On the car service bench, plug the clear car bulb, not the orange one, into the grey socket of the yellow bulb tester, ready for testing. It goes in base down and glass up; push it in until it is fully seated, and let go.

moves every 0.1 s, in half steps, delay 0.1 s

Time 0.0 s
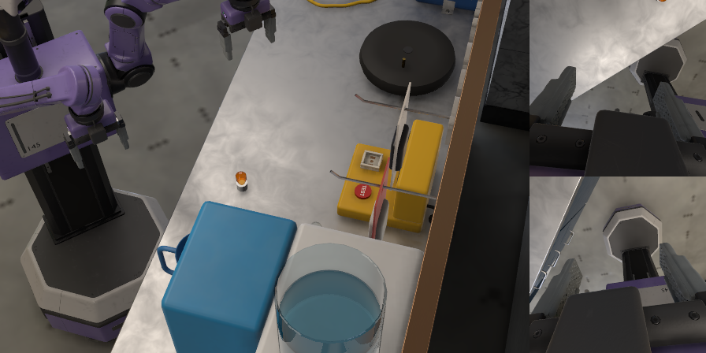C553 R392850523500600500412501453094e314825532 L472827576500600500412500453094e404814601

hold
L503506494
L508514483498502498500
L520534462496504496500
L534554436491506495500
L548574413485508493500
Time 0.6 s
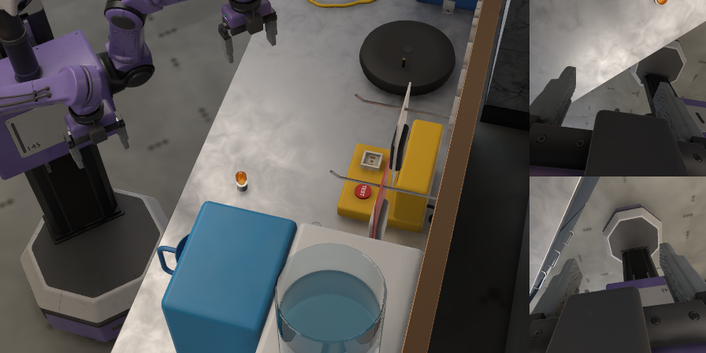C553 R392850523500600500412501453094e314825532 L473828574501600499411500453094e404815599

L556588398481510492500e510528437
L561596389479510490500e512532435
L563598387477512488500e512536435
L563598385475512486500e516536440
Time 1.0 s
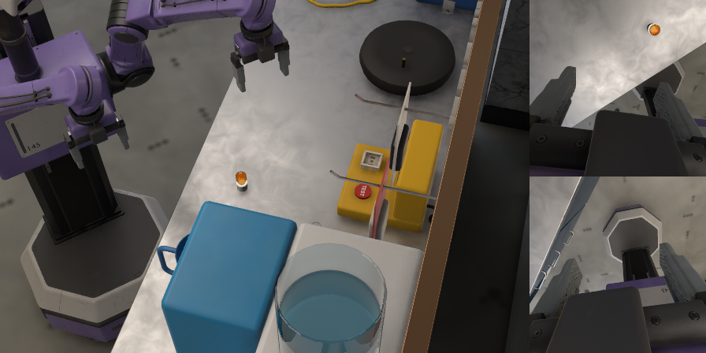C553 R392850523500600500412500453094e314825532 L480840560503600491409499458094e406818591

L561598385473514487500e519538446
L561600385473514487500e523540449
L559600386471514487500e527542453
L559602388471514489500e532544457
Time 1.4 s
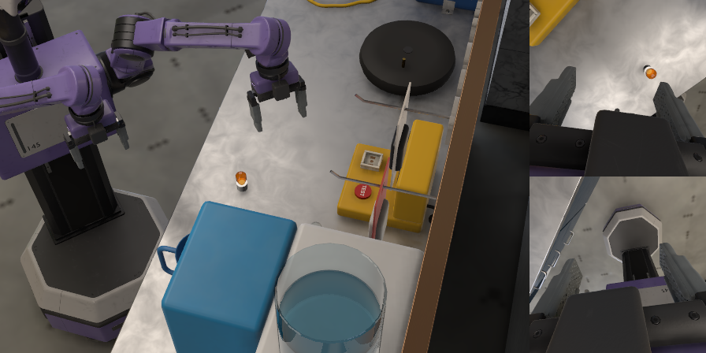C553 R392850523500600500412501453094e314825532 L489855543508597478407500464094e409824582

L557604388471514489500e538548458
L555606390473514491500e542552462
L552608392475512490500e547558463
L547606403477510492500e545558467
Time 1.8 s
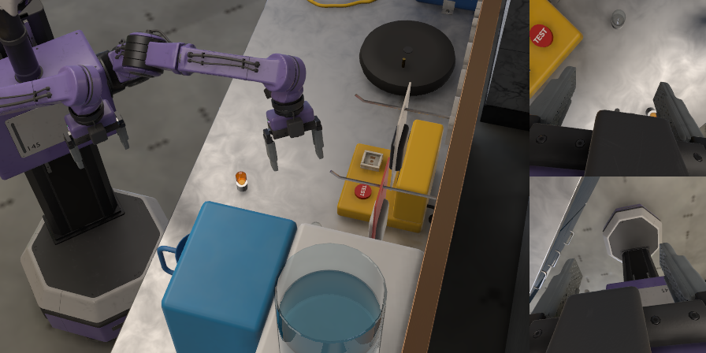C553 R392850523500600500412501453094e314825532 L498871526511593464404500471094e415831576

L538598416479508494500e537554470
L528580437483506496500
L518560458
L508538475
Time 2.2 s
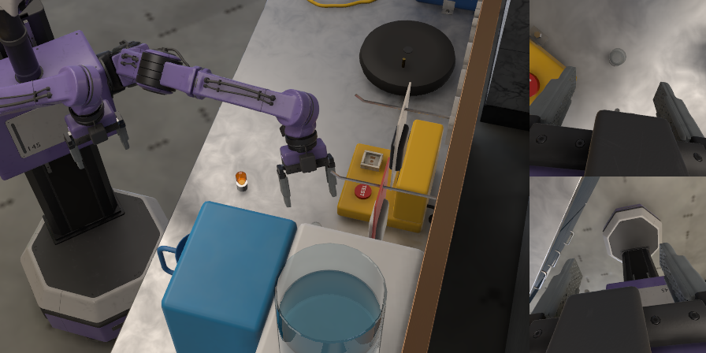C553 R392850523500600500412501453094e314825532 L504886512511588454403500476094e421840571

hold
hold
hold
L500500500
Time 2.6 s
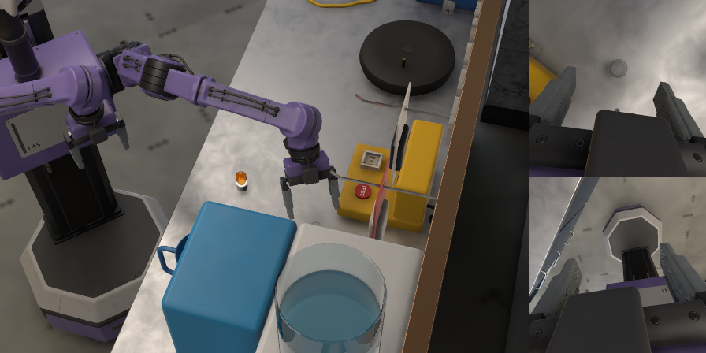C553 R392850523500600500412501453094e314825532 L505891509511587452403500477094e422842570

hold
L500500500500500500494
L502504498
L501512494500500500483
L503528486
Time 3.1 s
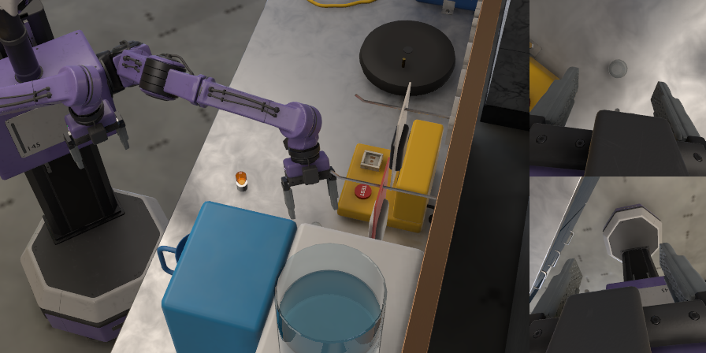C553 R392850523500600500412501453094e314825532 L505891509512587452403500477088e422842570

L506546475
L507556467
L509560465
L507552471
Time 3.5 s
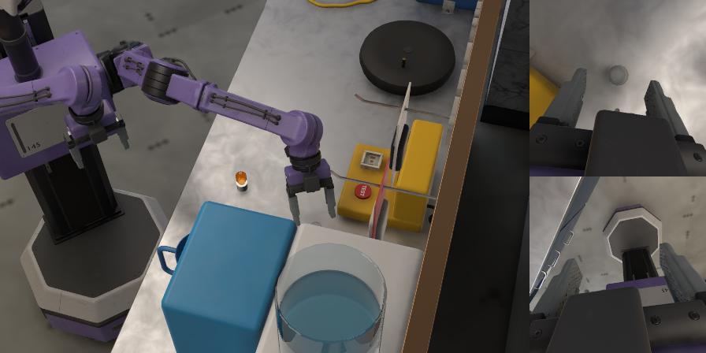C553 R392850523500600500412501453094e314825532 L506896506511587452403500477071e424845568

L506538479
L503524488
hold
hold
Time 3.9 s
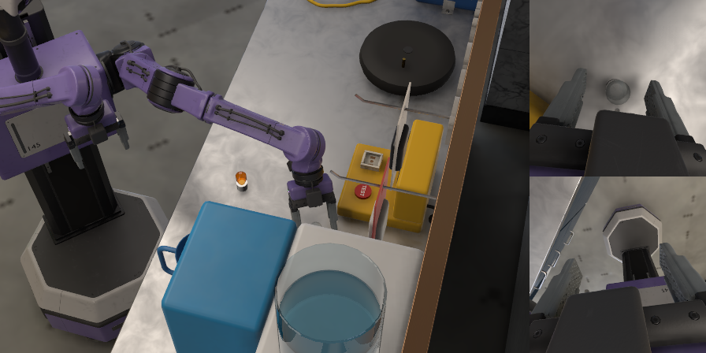C553 R392850523500600500412501453094e314825532 L507903502511587452403500477071e426849567

L500502498500500500460
L500500500500500500460
L500500500500502500460
L500500500500500500467
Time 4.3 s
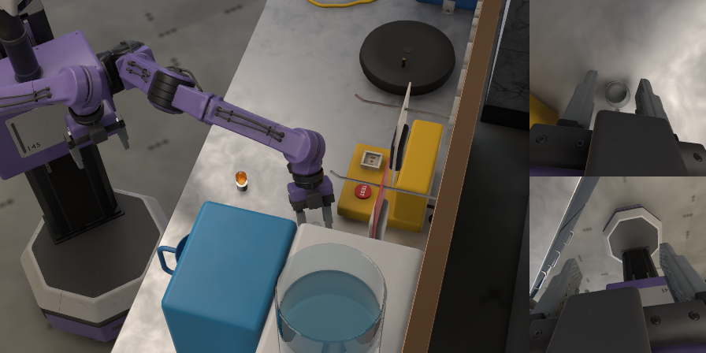C553 R392850523500600500412501453094e314825532 L507904502511587452403500477033e426850567

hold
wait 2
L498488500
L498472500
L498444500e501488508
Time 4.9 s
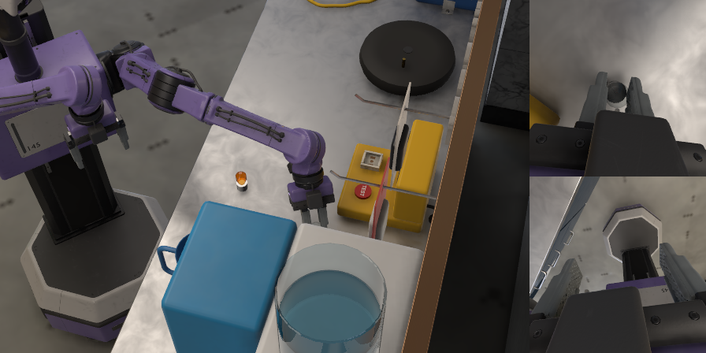C553 R392850523500600500412501453094e314825532 L507904502511587452403500477026e426850567

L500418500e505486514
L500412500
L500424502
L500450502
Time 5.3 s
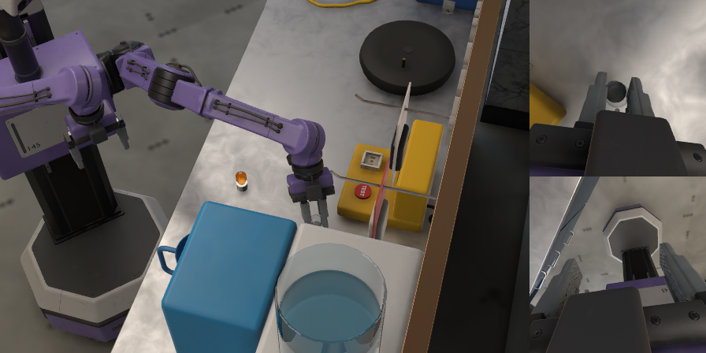C553 R392850523500600500412501453094e314825532 L507894502512587452403500477026e427848568

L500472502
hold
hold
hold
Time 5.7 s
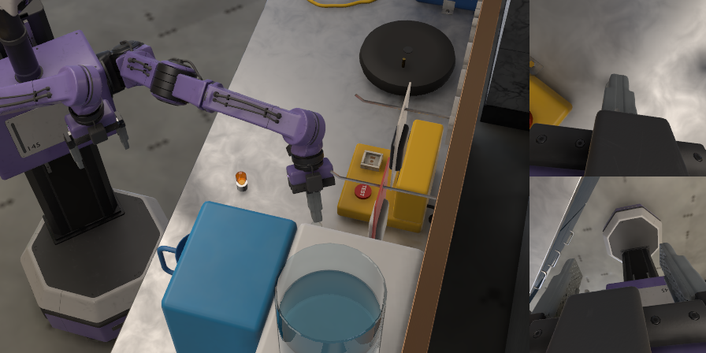C553 R392850523500600500412501453094e314825532 L507888502511587452403500477000e428847570

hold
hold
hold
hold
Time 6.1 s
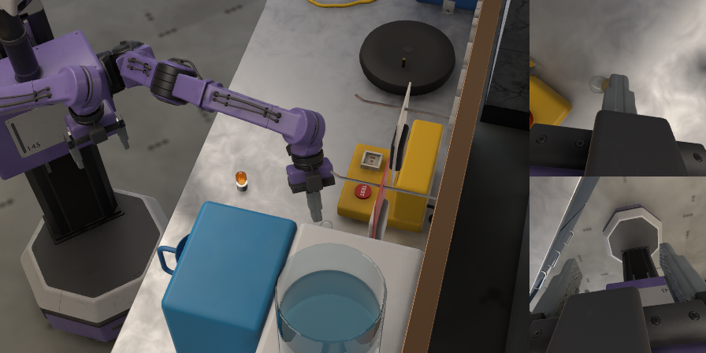C553 R392850523500600500412501453094e314825532 L507888502511587452403500477000e428846570

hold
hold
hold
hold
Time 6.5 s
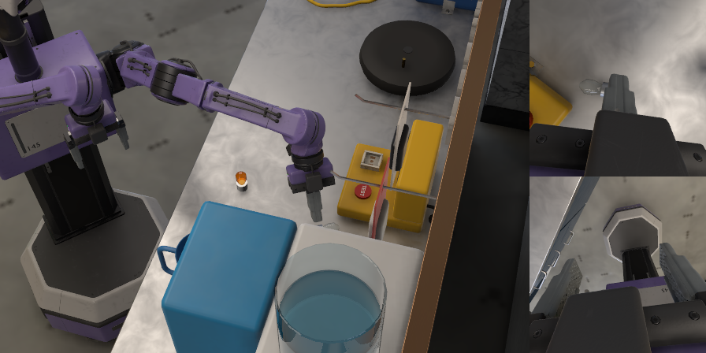C553 R392850523500600500412501453094e314825532 L507888502511587452403500477000e428846570

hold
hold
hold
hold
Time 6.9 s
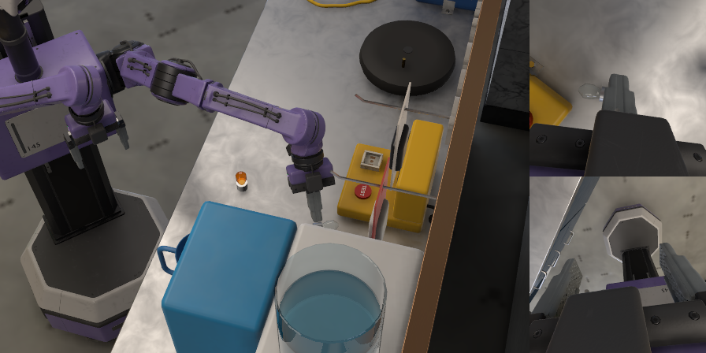C553 R392850523500600500412501453094e314825532 L507888502511587452403500477000e428846570

hold
hold
L500500500500496500540
L498502502500490500540
L498506504502478500540
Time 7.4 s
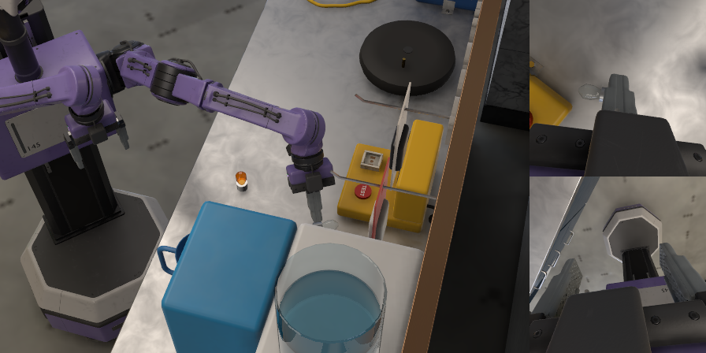C553 R392850523500600500412501453094e314825532 L507888502512587452403500477006e428846570

L496508504502466500540
L497510506502456500540
L497510506502452502519
L497510506502450502500
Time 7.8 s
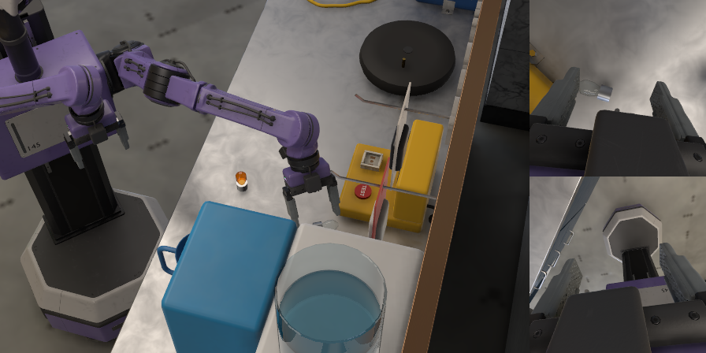C553 R392850523500600500412500453094e314825532 L507889503518587454407500463086e423845568

L499510506502448502500
L499510506504448502500
L499510506504446502500e465518475
L499508508502446502500e469520475
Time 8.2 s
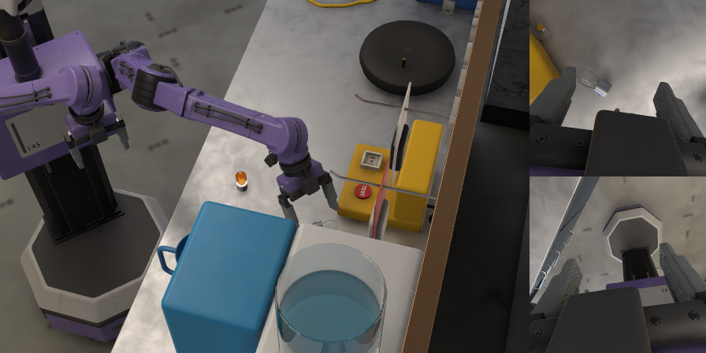C553 R392850523500600500412500453094e314825532 L506890504528588462420500440094e417845564

L497508508502448502500e472522477
L497508508502448502500
L497508508502448502500
L497510506502448502500
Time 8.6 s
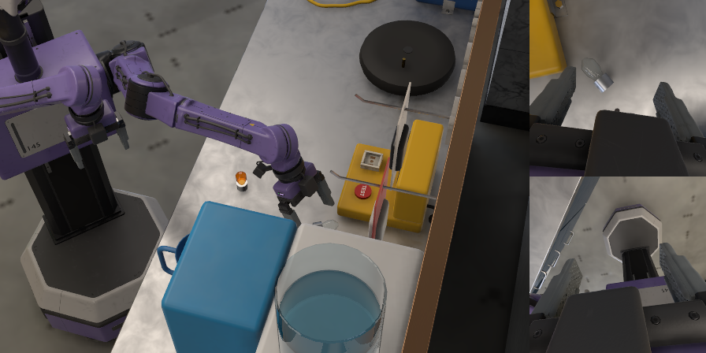C553 R392850523500600500412500453094e314825532 L506892505537589472440500420094e413848561

L497510508502448502500
L497510508502448502500
L495510509500448502500
L495510509500448502500
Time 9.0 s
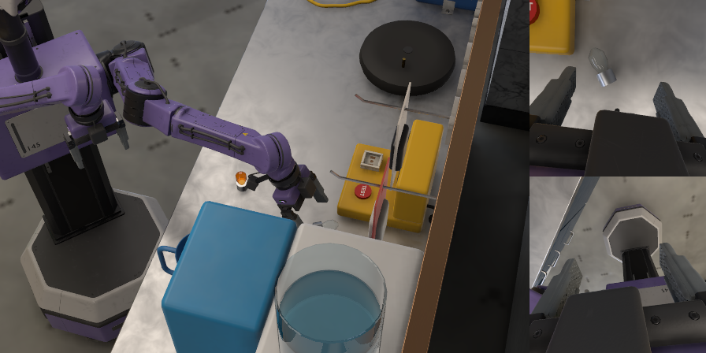C553 R392850523500600500412501453094e314825532 L506893506542589484464500407094e412852559

L495510509500448502500
L497512508500448502500
L497512508500448502500
L499514506500454502500
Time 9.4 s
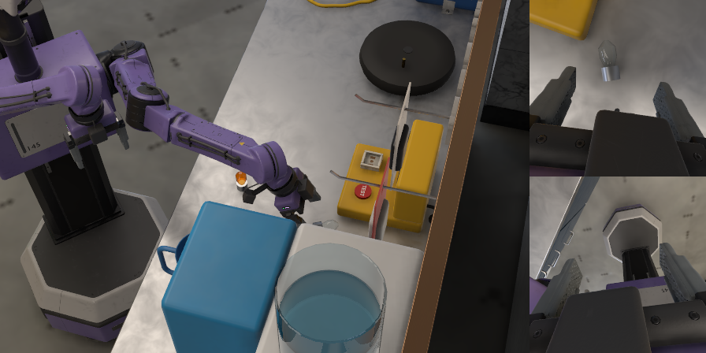C553 R392850523500600500412501453094e314825532 L505895507544590496490500400094e413854558

L499512506500460502500
L498510504500470502500
L498506504500478502500
L500504502
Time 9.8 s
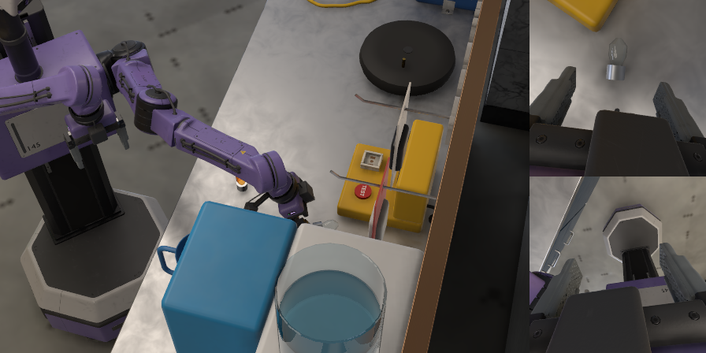C553 R392850523500600500412501453094e314825532 L505897508543590506513500401094e417858558

hold
hold
L500500500
hold
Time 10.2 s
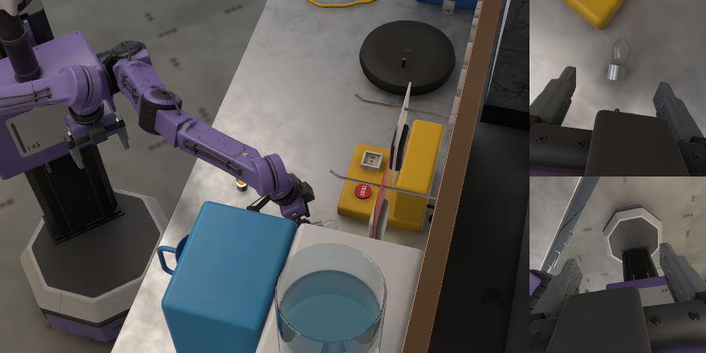C553 R392850523500600500412501453094e314825532 L505897508542591508519500402094e419859559

hold
L504510500500500500479
L512524501500500500462
L520544502
L526556503500502500500
L526554503e516534496
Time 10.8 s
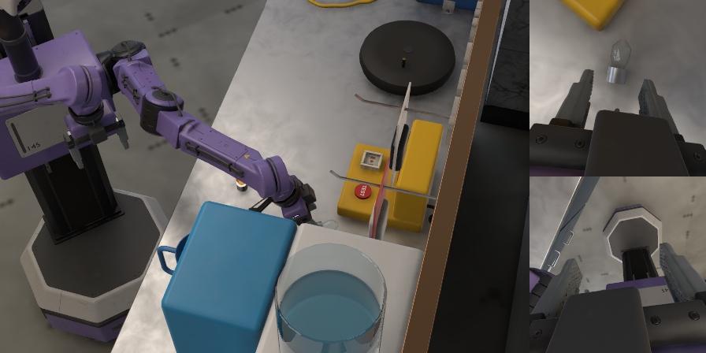C553 R392850523500600500412501453094e314825532 L506900508542591508519500402056e420860559

L520542504e512526497
L512524503
hold
hold
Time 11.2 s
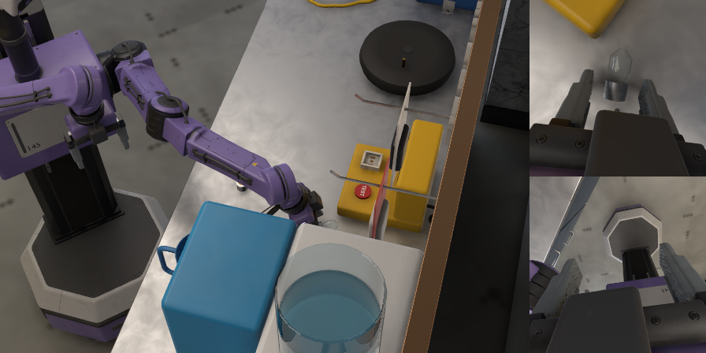C553 R392850523500600500412501453094e314825532 L510907509542591508518500402056e423864558

L500502500500500500460
L500500500500500500460
L500500500500500500460
hold
hold
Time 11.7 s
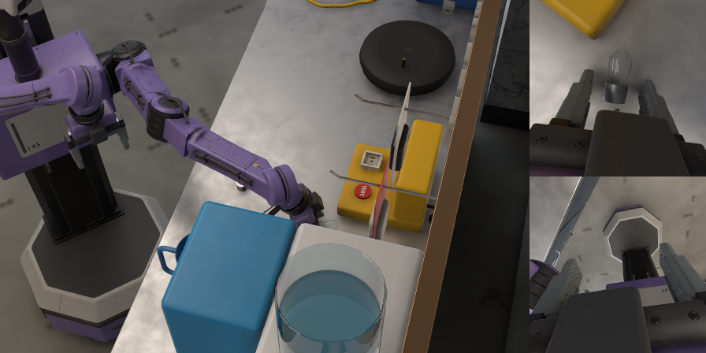C553 R392850523500600500412501453094e314825532 L510908509542591508518500402055e423864558

L500500500500500500460
L500500500500500500490
L500500500500500500490
L500496500500500500490
L500482500
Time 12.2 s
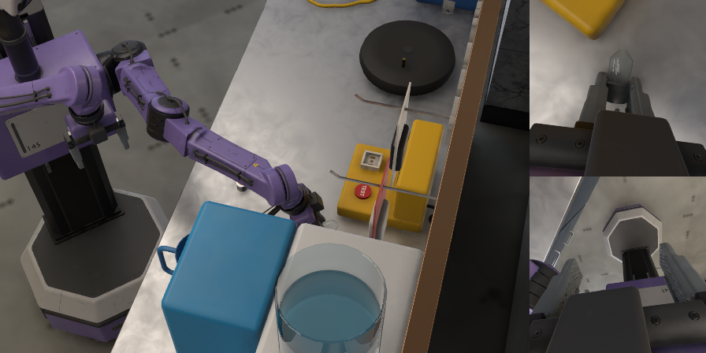C553 R392850523500600500412501453094e314825532 L510908509542591508518500402026e423864558

L500462500
L500434500
L500414500
L500416500
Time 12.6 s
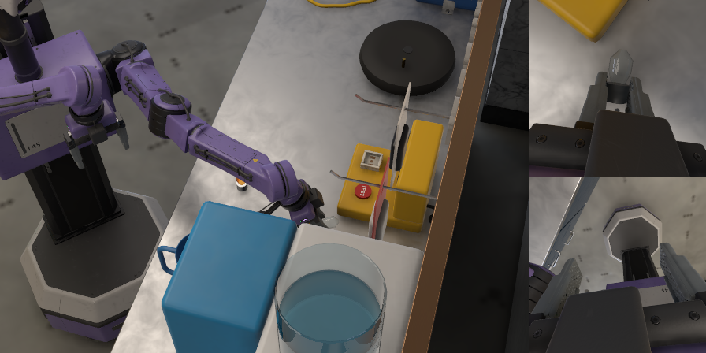C553 R392850523500600500412501453094e314825532 L510902509542591508518500402026e424863559

L500432502
L500458502
hold
hold
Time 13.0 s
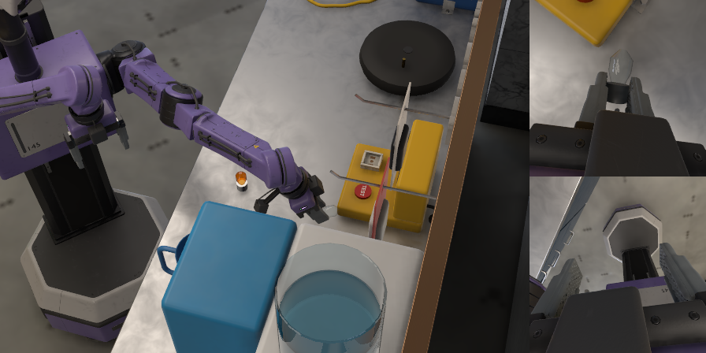C553 R392850523500600500412501453094e314825532 L510892509542591508518500402026e431861564

hold
hold
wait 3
Le505494506
hold
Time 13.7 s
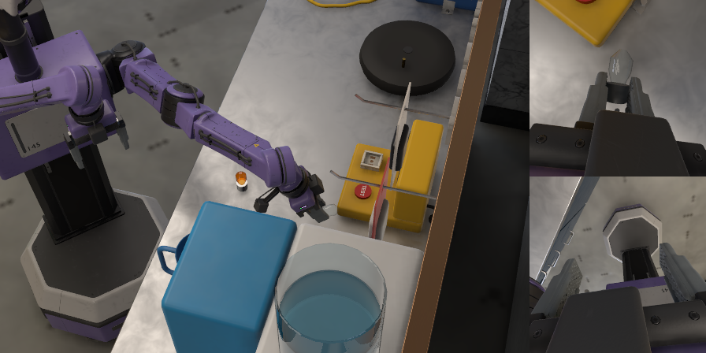C553 R392850523500600500412501453094e314825532 L510892509542591508518500402026e431861565

Le507488509
hold
hold
Le507492509
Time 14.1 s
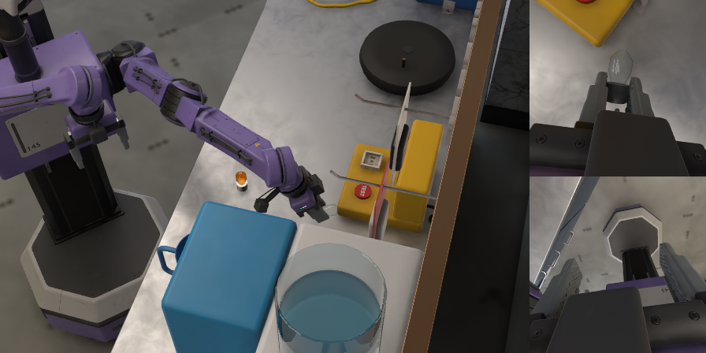C553 R392850523500600500412500453094e314825532 L510892509541591508518500402026e432860566

hold
hold
L497498506500498500500e495466515
L492498519500496500500e478436520
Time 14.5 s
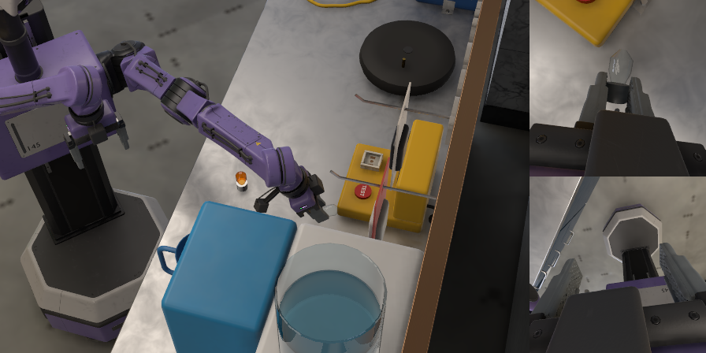C553 R392850523500600500412501453094e314825532 L510892509541591508518500402026e433859567

L480500542500492500500
L467502572500488500500
L456506601500480500500
L448512624500472500500
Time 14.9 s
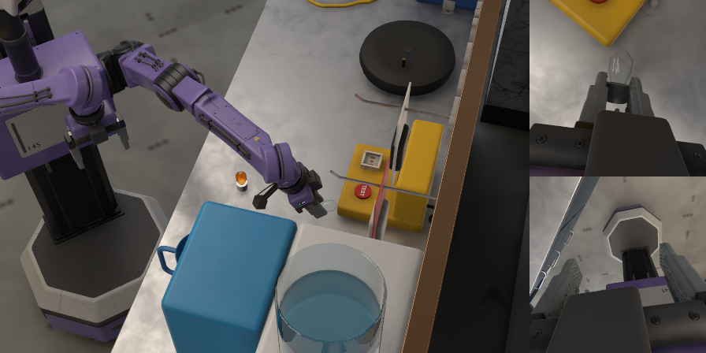C553 R392850523500600500412500453094e314825532 L508892513541591509521500402026e428847570

L447526632500470500500
L447544632502468502500
L455562611502474502500
L466574584502480502500
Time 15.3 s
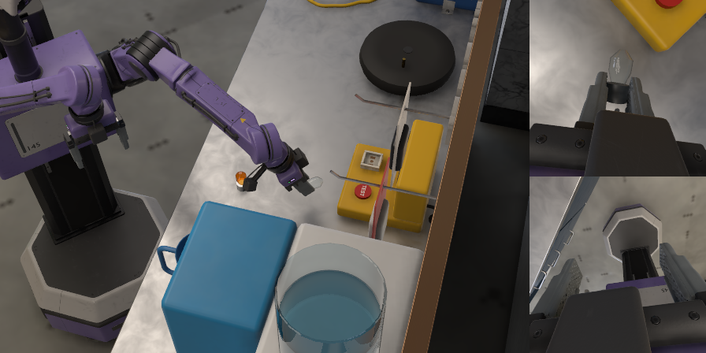C553 R392850523500600500412500453094e314825532 L501895532540590514534499406026e416830577

L479572552
L490558525
L497538510
L498520504500498500530
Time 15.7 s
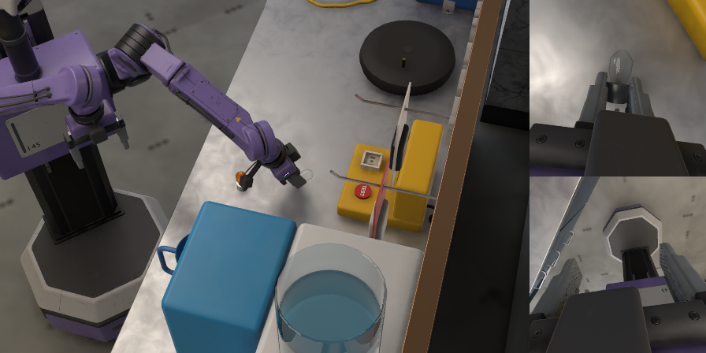C553 R392850523500600500412500453094e314825532 L497905542538591518542500409026e411827578

L498508502
L498502500500500500500
hold
L500500500500500500538
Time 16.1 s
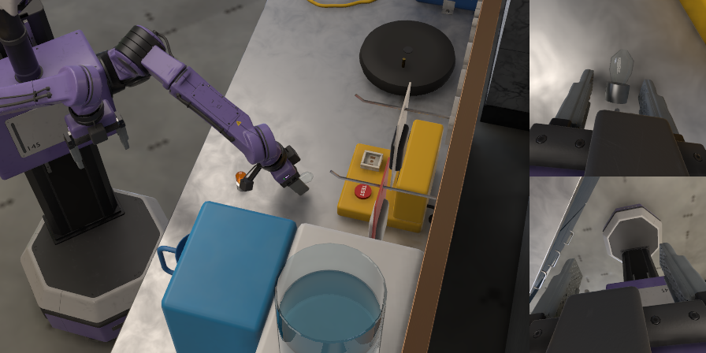C553 R392850523500600500412501453094e314825532 L497908543538591518543500410056e411828578

L502494500
L502484502498500502500
L504474502495500511500
L504468504490500519500
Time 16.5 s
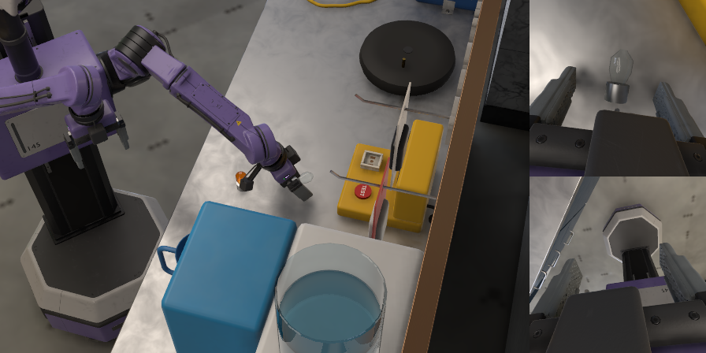C553 R392850523500600500412501453094e314825532 L497907543538591518543500410094e411828578

L507470505485500530500
L511472505482500538500
L513476505480500542500
L513480505478500544500
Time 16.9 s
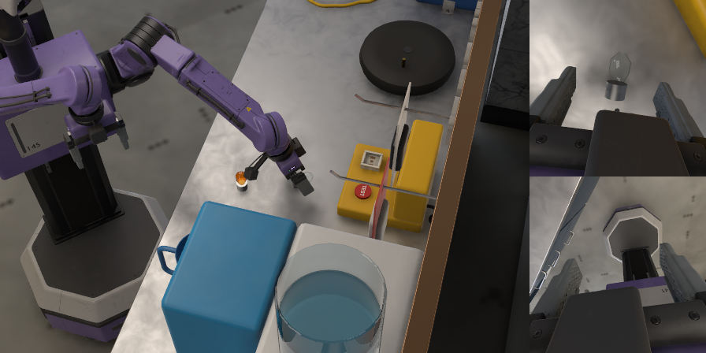C553 R392850523501600500412501453094e314825532 L498903543527596512543500410094e418826584

L513482507478500544500
L515484507478500544500
L517486508478500544500
L517486508478500544500
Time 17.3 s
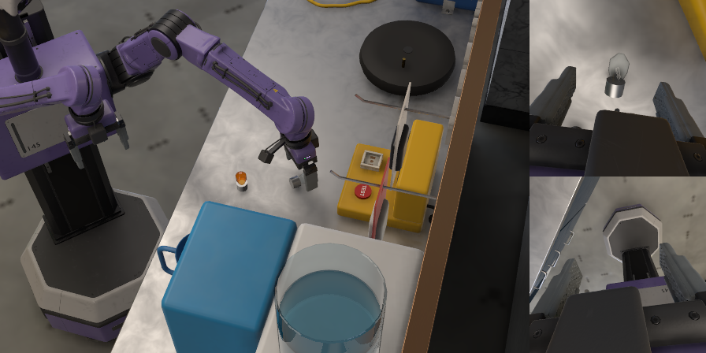C553 R392850523501600500412501453094e314825532 L500900544504600502543500410094e430829591

L519488508478500544500
L519488510478500544500
L521492510480500540500
L521494512481500536500
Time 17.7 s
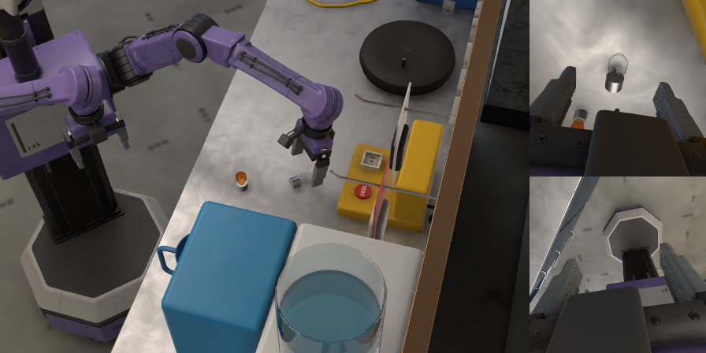C553 R392850523501600500412501453094e314825532 L502898545480598491543500409094e443838596

L519498510487500527500
L513502509490500521500
hold
hold
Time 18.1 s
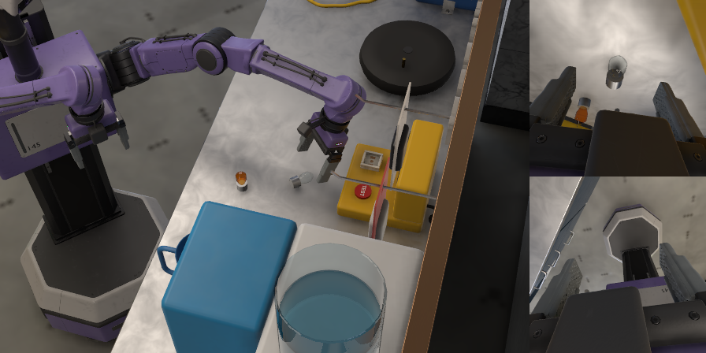C553 R392850523500600500412501453094e314825532 L505897547464592483542500409094e452850596

L500500500
hold
L500500500
hold
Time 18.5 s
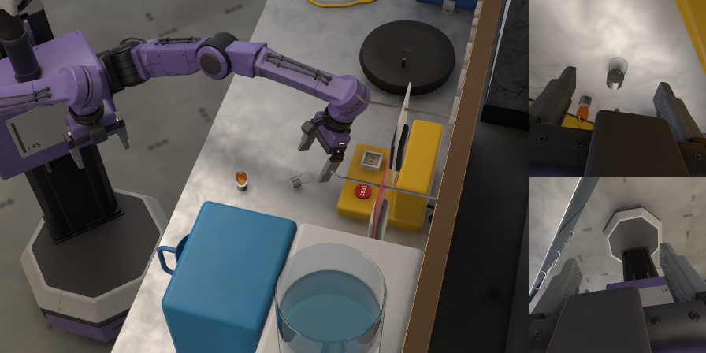C553 R392850523500600500412501453094e314825532 L506897547462591482542500409094e453853596

L500500500500500500480
L496506498
L491516495500500500474
L483534490
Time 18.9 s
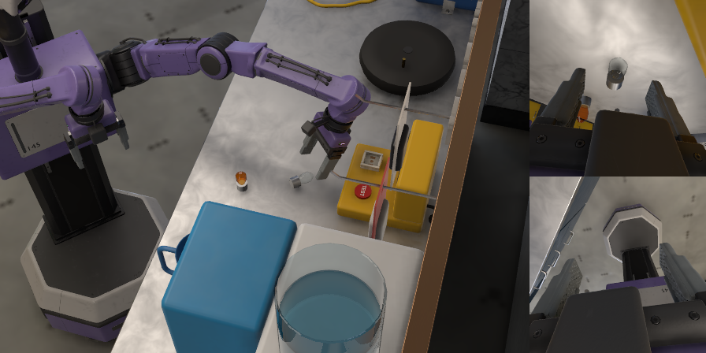C553 R392850523500600500412501453094e314825532 L506898547462591482543500410060e453853596

L475552486500498500500
L475556486
L477548490
L485532493
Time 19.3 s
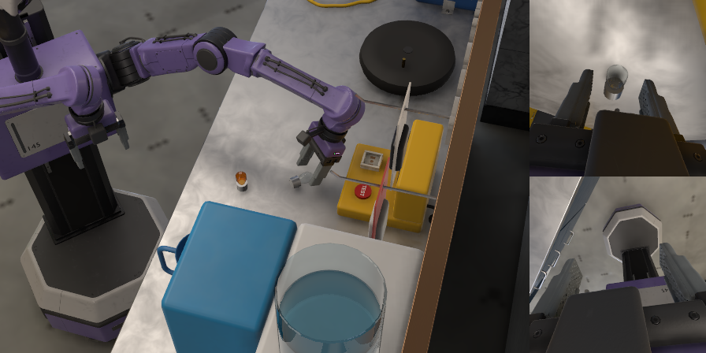C553 R392850523500600500412500453094e314825532 L502905545462591482543500410057e451849597

hold
hold
L498502500500500500460
L500500500500500500460
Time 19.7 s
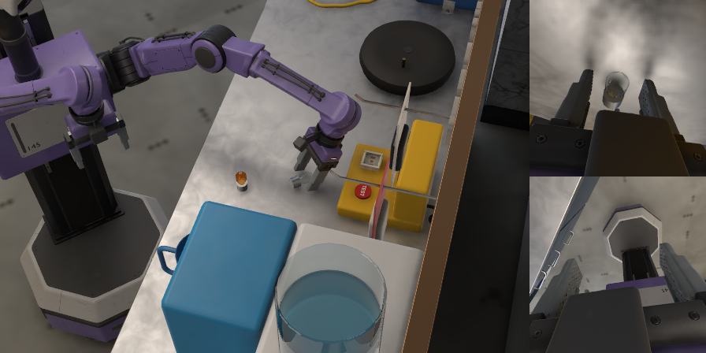C553 R392850523500600500412500453094e314825532 L501908544462591482543500410057e450848597

L500498500500500500460
L500498500
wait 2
L500500500500500500460
L500500500500500500475
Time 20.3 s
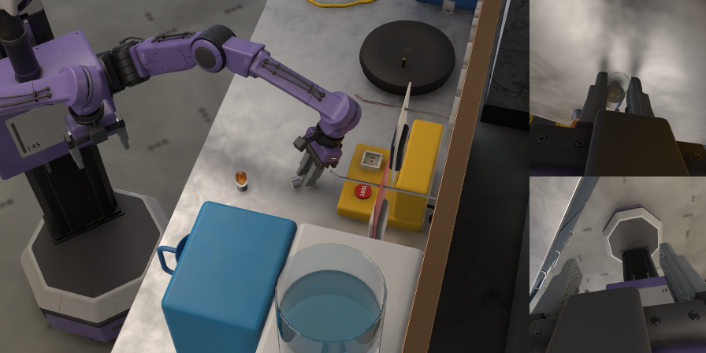C553 R392850523500600500412501453094e314825532 L501908544462591482543500410025e450848597

hold
L500490500
L498472500
L498444500
L498418500
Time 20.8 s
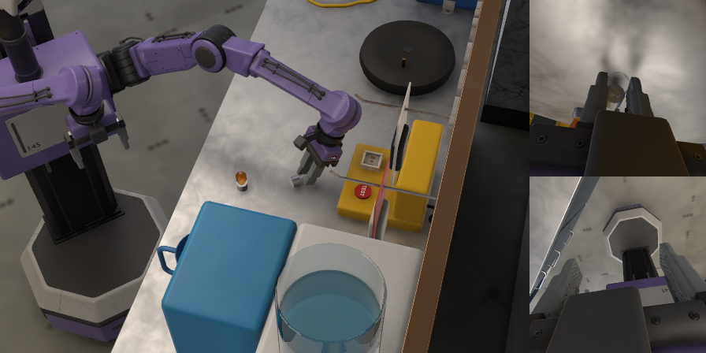C553 R392850523500600500412500453094e314825532 L501906544462591482543500410025e450848597

L500412500
L500426500
L500450500
hold
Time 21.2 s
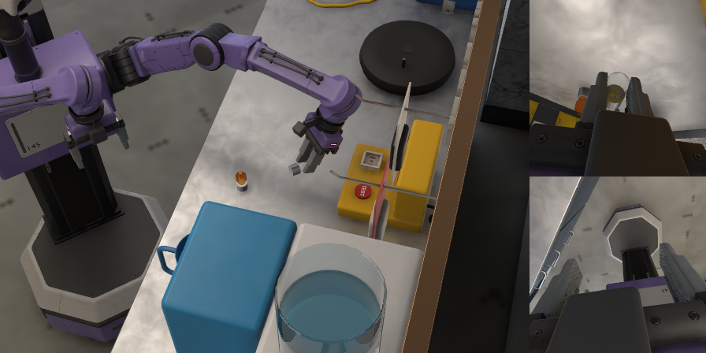C553 R392850523500600500412501453094e314825532 L501894544462591482543500410025e450846597

hold
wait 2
L500498500
L502494502502502496500
L506490503503504492500
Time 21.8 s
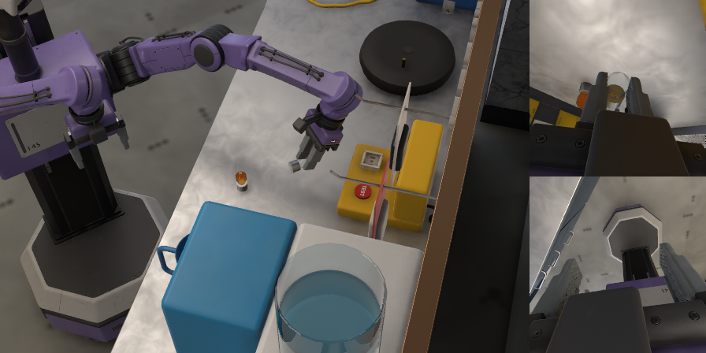C553 R392850523500600500412501453094e314825532 L501892544462591482543500410025e450847597

L517482504508508481500
L525478508513512473500
L535476509516516462500
L539478510518518456500
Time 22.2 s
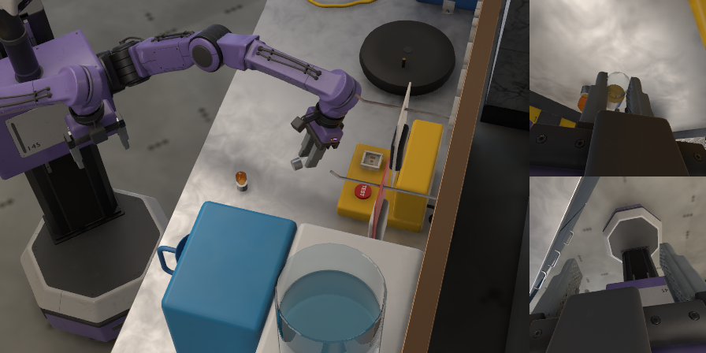C553 R392850523500600500412500453094e314825532 L503890545468594486540500409025e449846596

L543478510518520454500
L545480512517520452500
L545482512515520450500
L545484510515520450500
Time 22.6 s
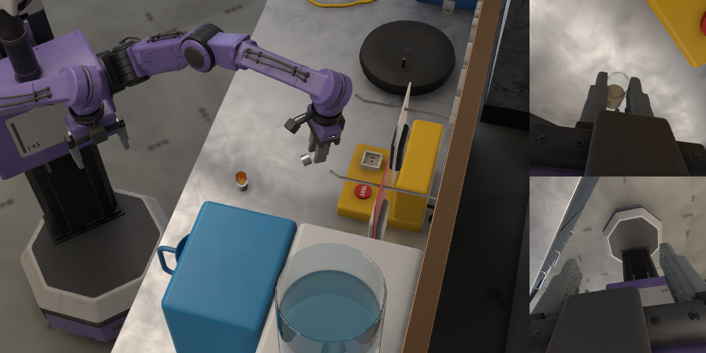C553 R392850523500600500412500453094e314825532 L509887546489599496531500405025e445842593

L545484510513520448500
L545486510513520448500
L545486508511520449500
L545488508509520449500
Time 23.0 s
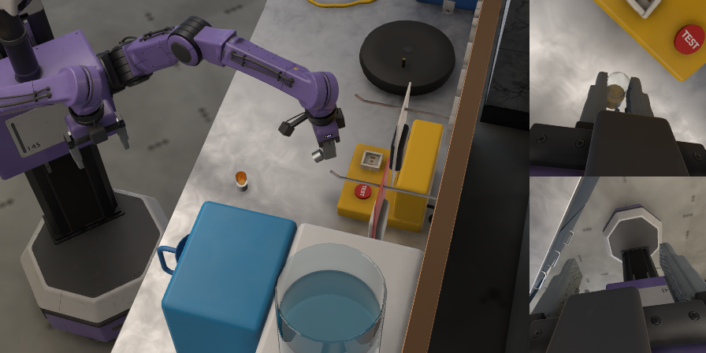C553 R392850523500600500412500453094e314825532 L516885548515599503521500402025e438835592

L545488508507520449500
L545488508507520449500
L545488506505520447500
L545490504505520447500
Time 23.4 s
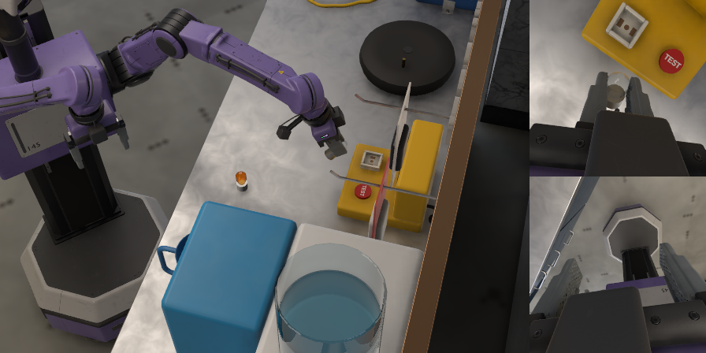C553 R392850523500600500412500453094e314825532 L523883549540591504511500401025e430829592

L545490504503520447500
L544492502501520448500
L544494502499520448500
L545496504499520448500
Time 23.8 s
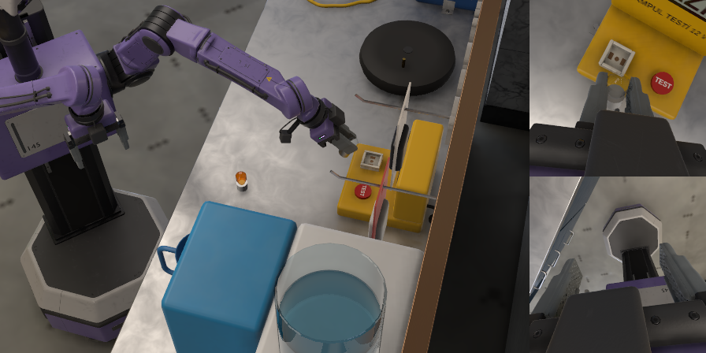C553 R392850523500600500412500453094e314825532 L530881549564577501501500400025e423825590

L545500504497520450500
L545504504497520450500
L538510502496518456500
L532514501494514462500
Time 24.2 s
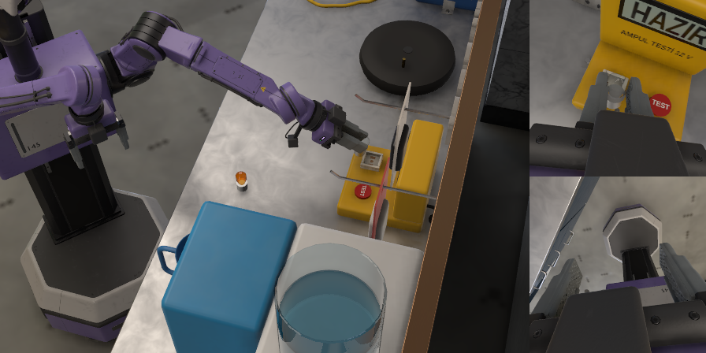C553 R392850523500600500412500453094e314825532 L537881550581558492490500400025e418826585

L522518500495510474500
L514520501496506484500
L506516501
hold
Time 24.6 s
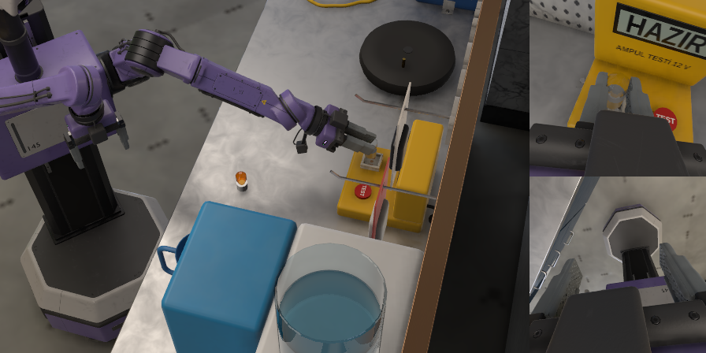C553 R392850523500600500412500453094e314825532 L541883550589544485484500401025e416830577

hold
hold
hold
L502506500
L502512498
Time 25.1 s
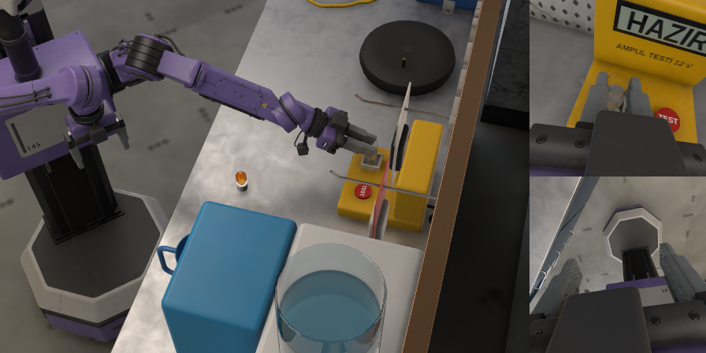C553 R392850523500600500412501453094e314825532 L542885550589542485483500401025e416832576

L502518498
L502520498
L500522500
L500522500
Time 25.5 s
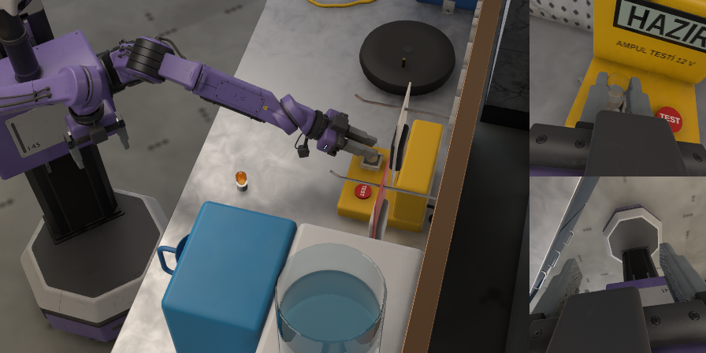C553 R392850523500600500412501453094e314825532 L542887549589542485483500401025e416833575

L500522502
L500518500
hold
L498510500
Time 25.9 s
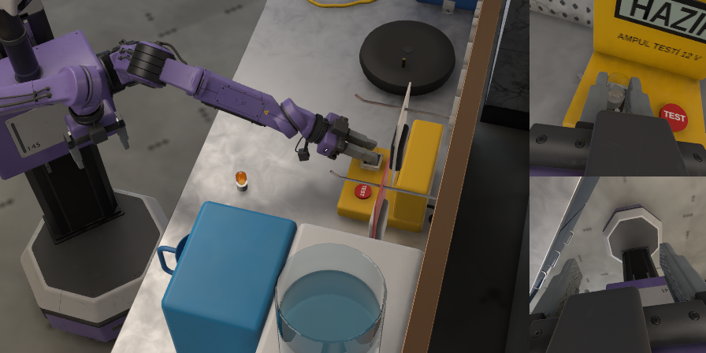C553 R392850523500600500412501453094e314825532 L542890550589542485483500401025e417835573

hold
hold
hold
L500506500
L500502500502500504530
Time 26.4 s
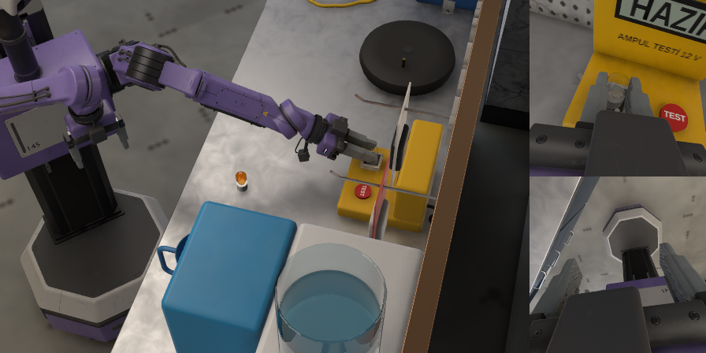C553 R392850523501600500412501453094e314825532 L542890550590541485483499401025e416836572

hold
hold
L498496500500500500500
L498494500
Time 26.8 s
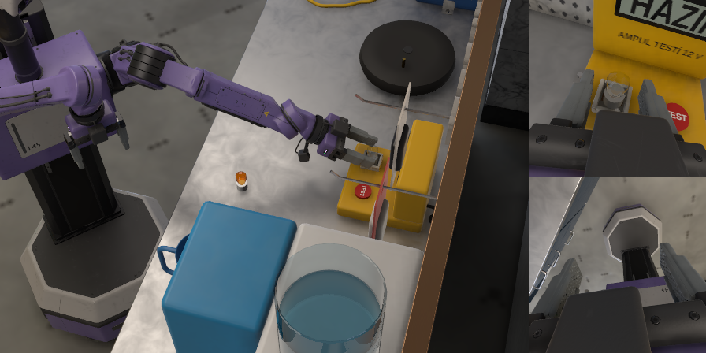C553 R392850523500600500412500453094e314825532 L542890549589542485483500401055e417835573

L494488501
L490478503500500500515
L476456504
L461432508500500500531
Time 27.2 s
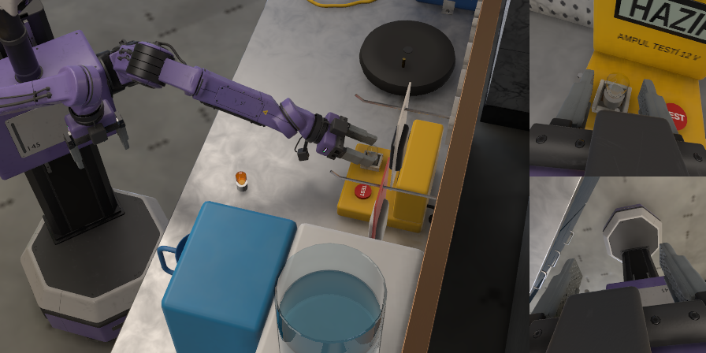C553 R392850523500600500412500453094e314825532 L542889550589542485483500401063e416834573

L447412509
L439404512
L441410510
L447424511
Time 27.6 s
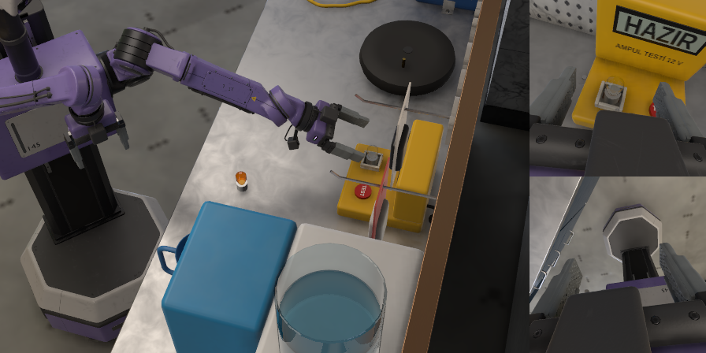C553 R392850523500600500412500453094e314825532 L535878551589542485483500401094e409827578

L459444508
L473462507
L484478504
hold
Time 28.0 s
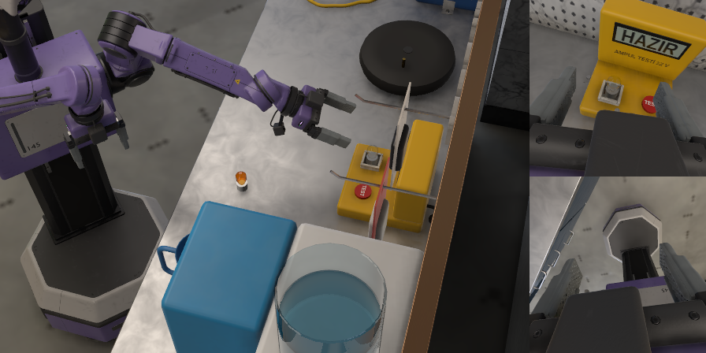C553 R392850523500600500412500453094e314825532 L528868552589542485483500401094e402821584

hold
hold
hold
hold
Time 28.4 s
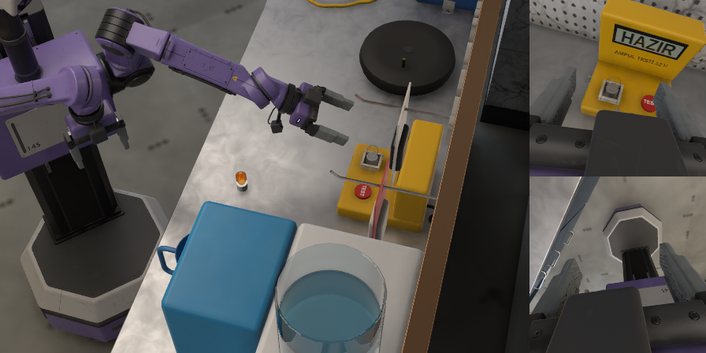C553 R392850523500600500412500453094e314825532 L527867553589542485483500401094e401820585

hold
hold
hold
hold
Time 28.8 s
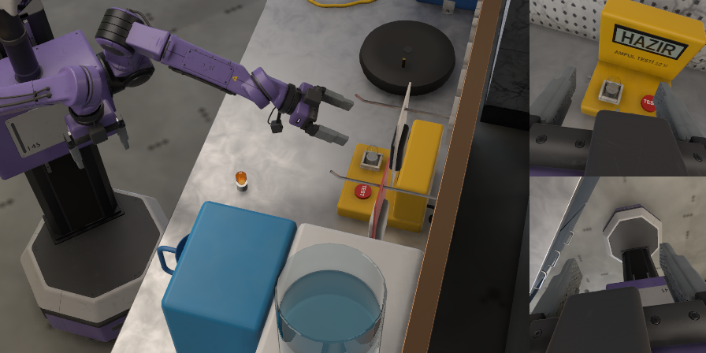C553 R392850523500600500412501453094e314825532 L527867553589542485483500401094e401820585

hold
hold
hold
hold
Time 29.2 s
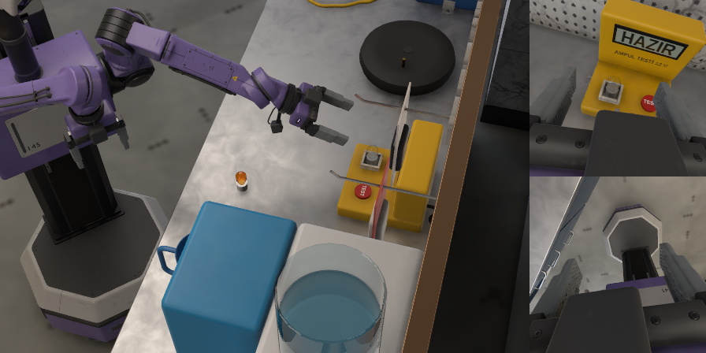C553 R392850523500600500412501453094e314825532 L527867553589542485483500401094e401820585

done
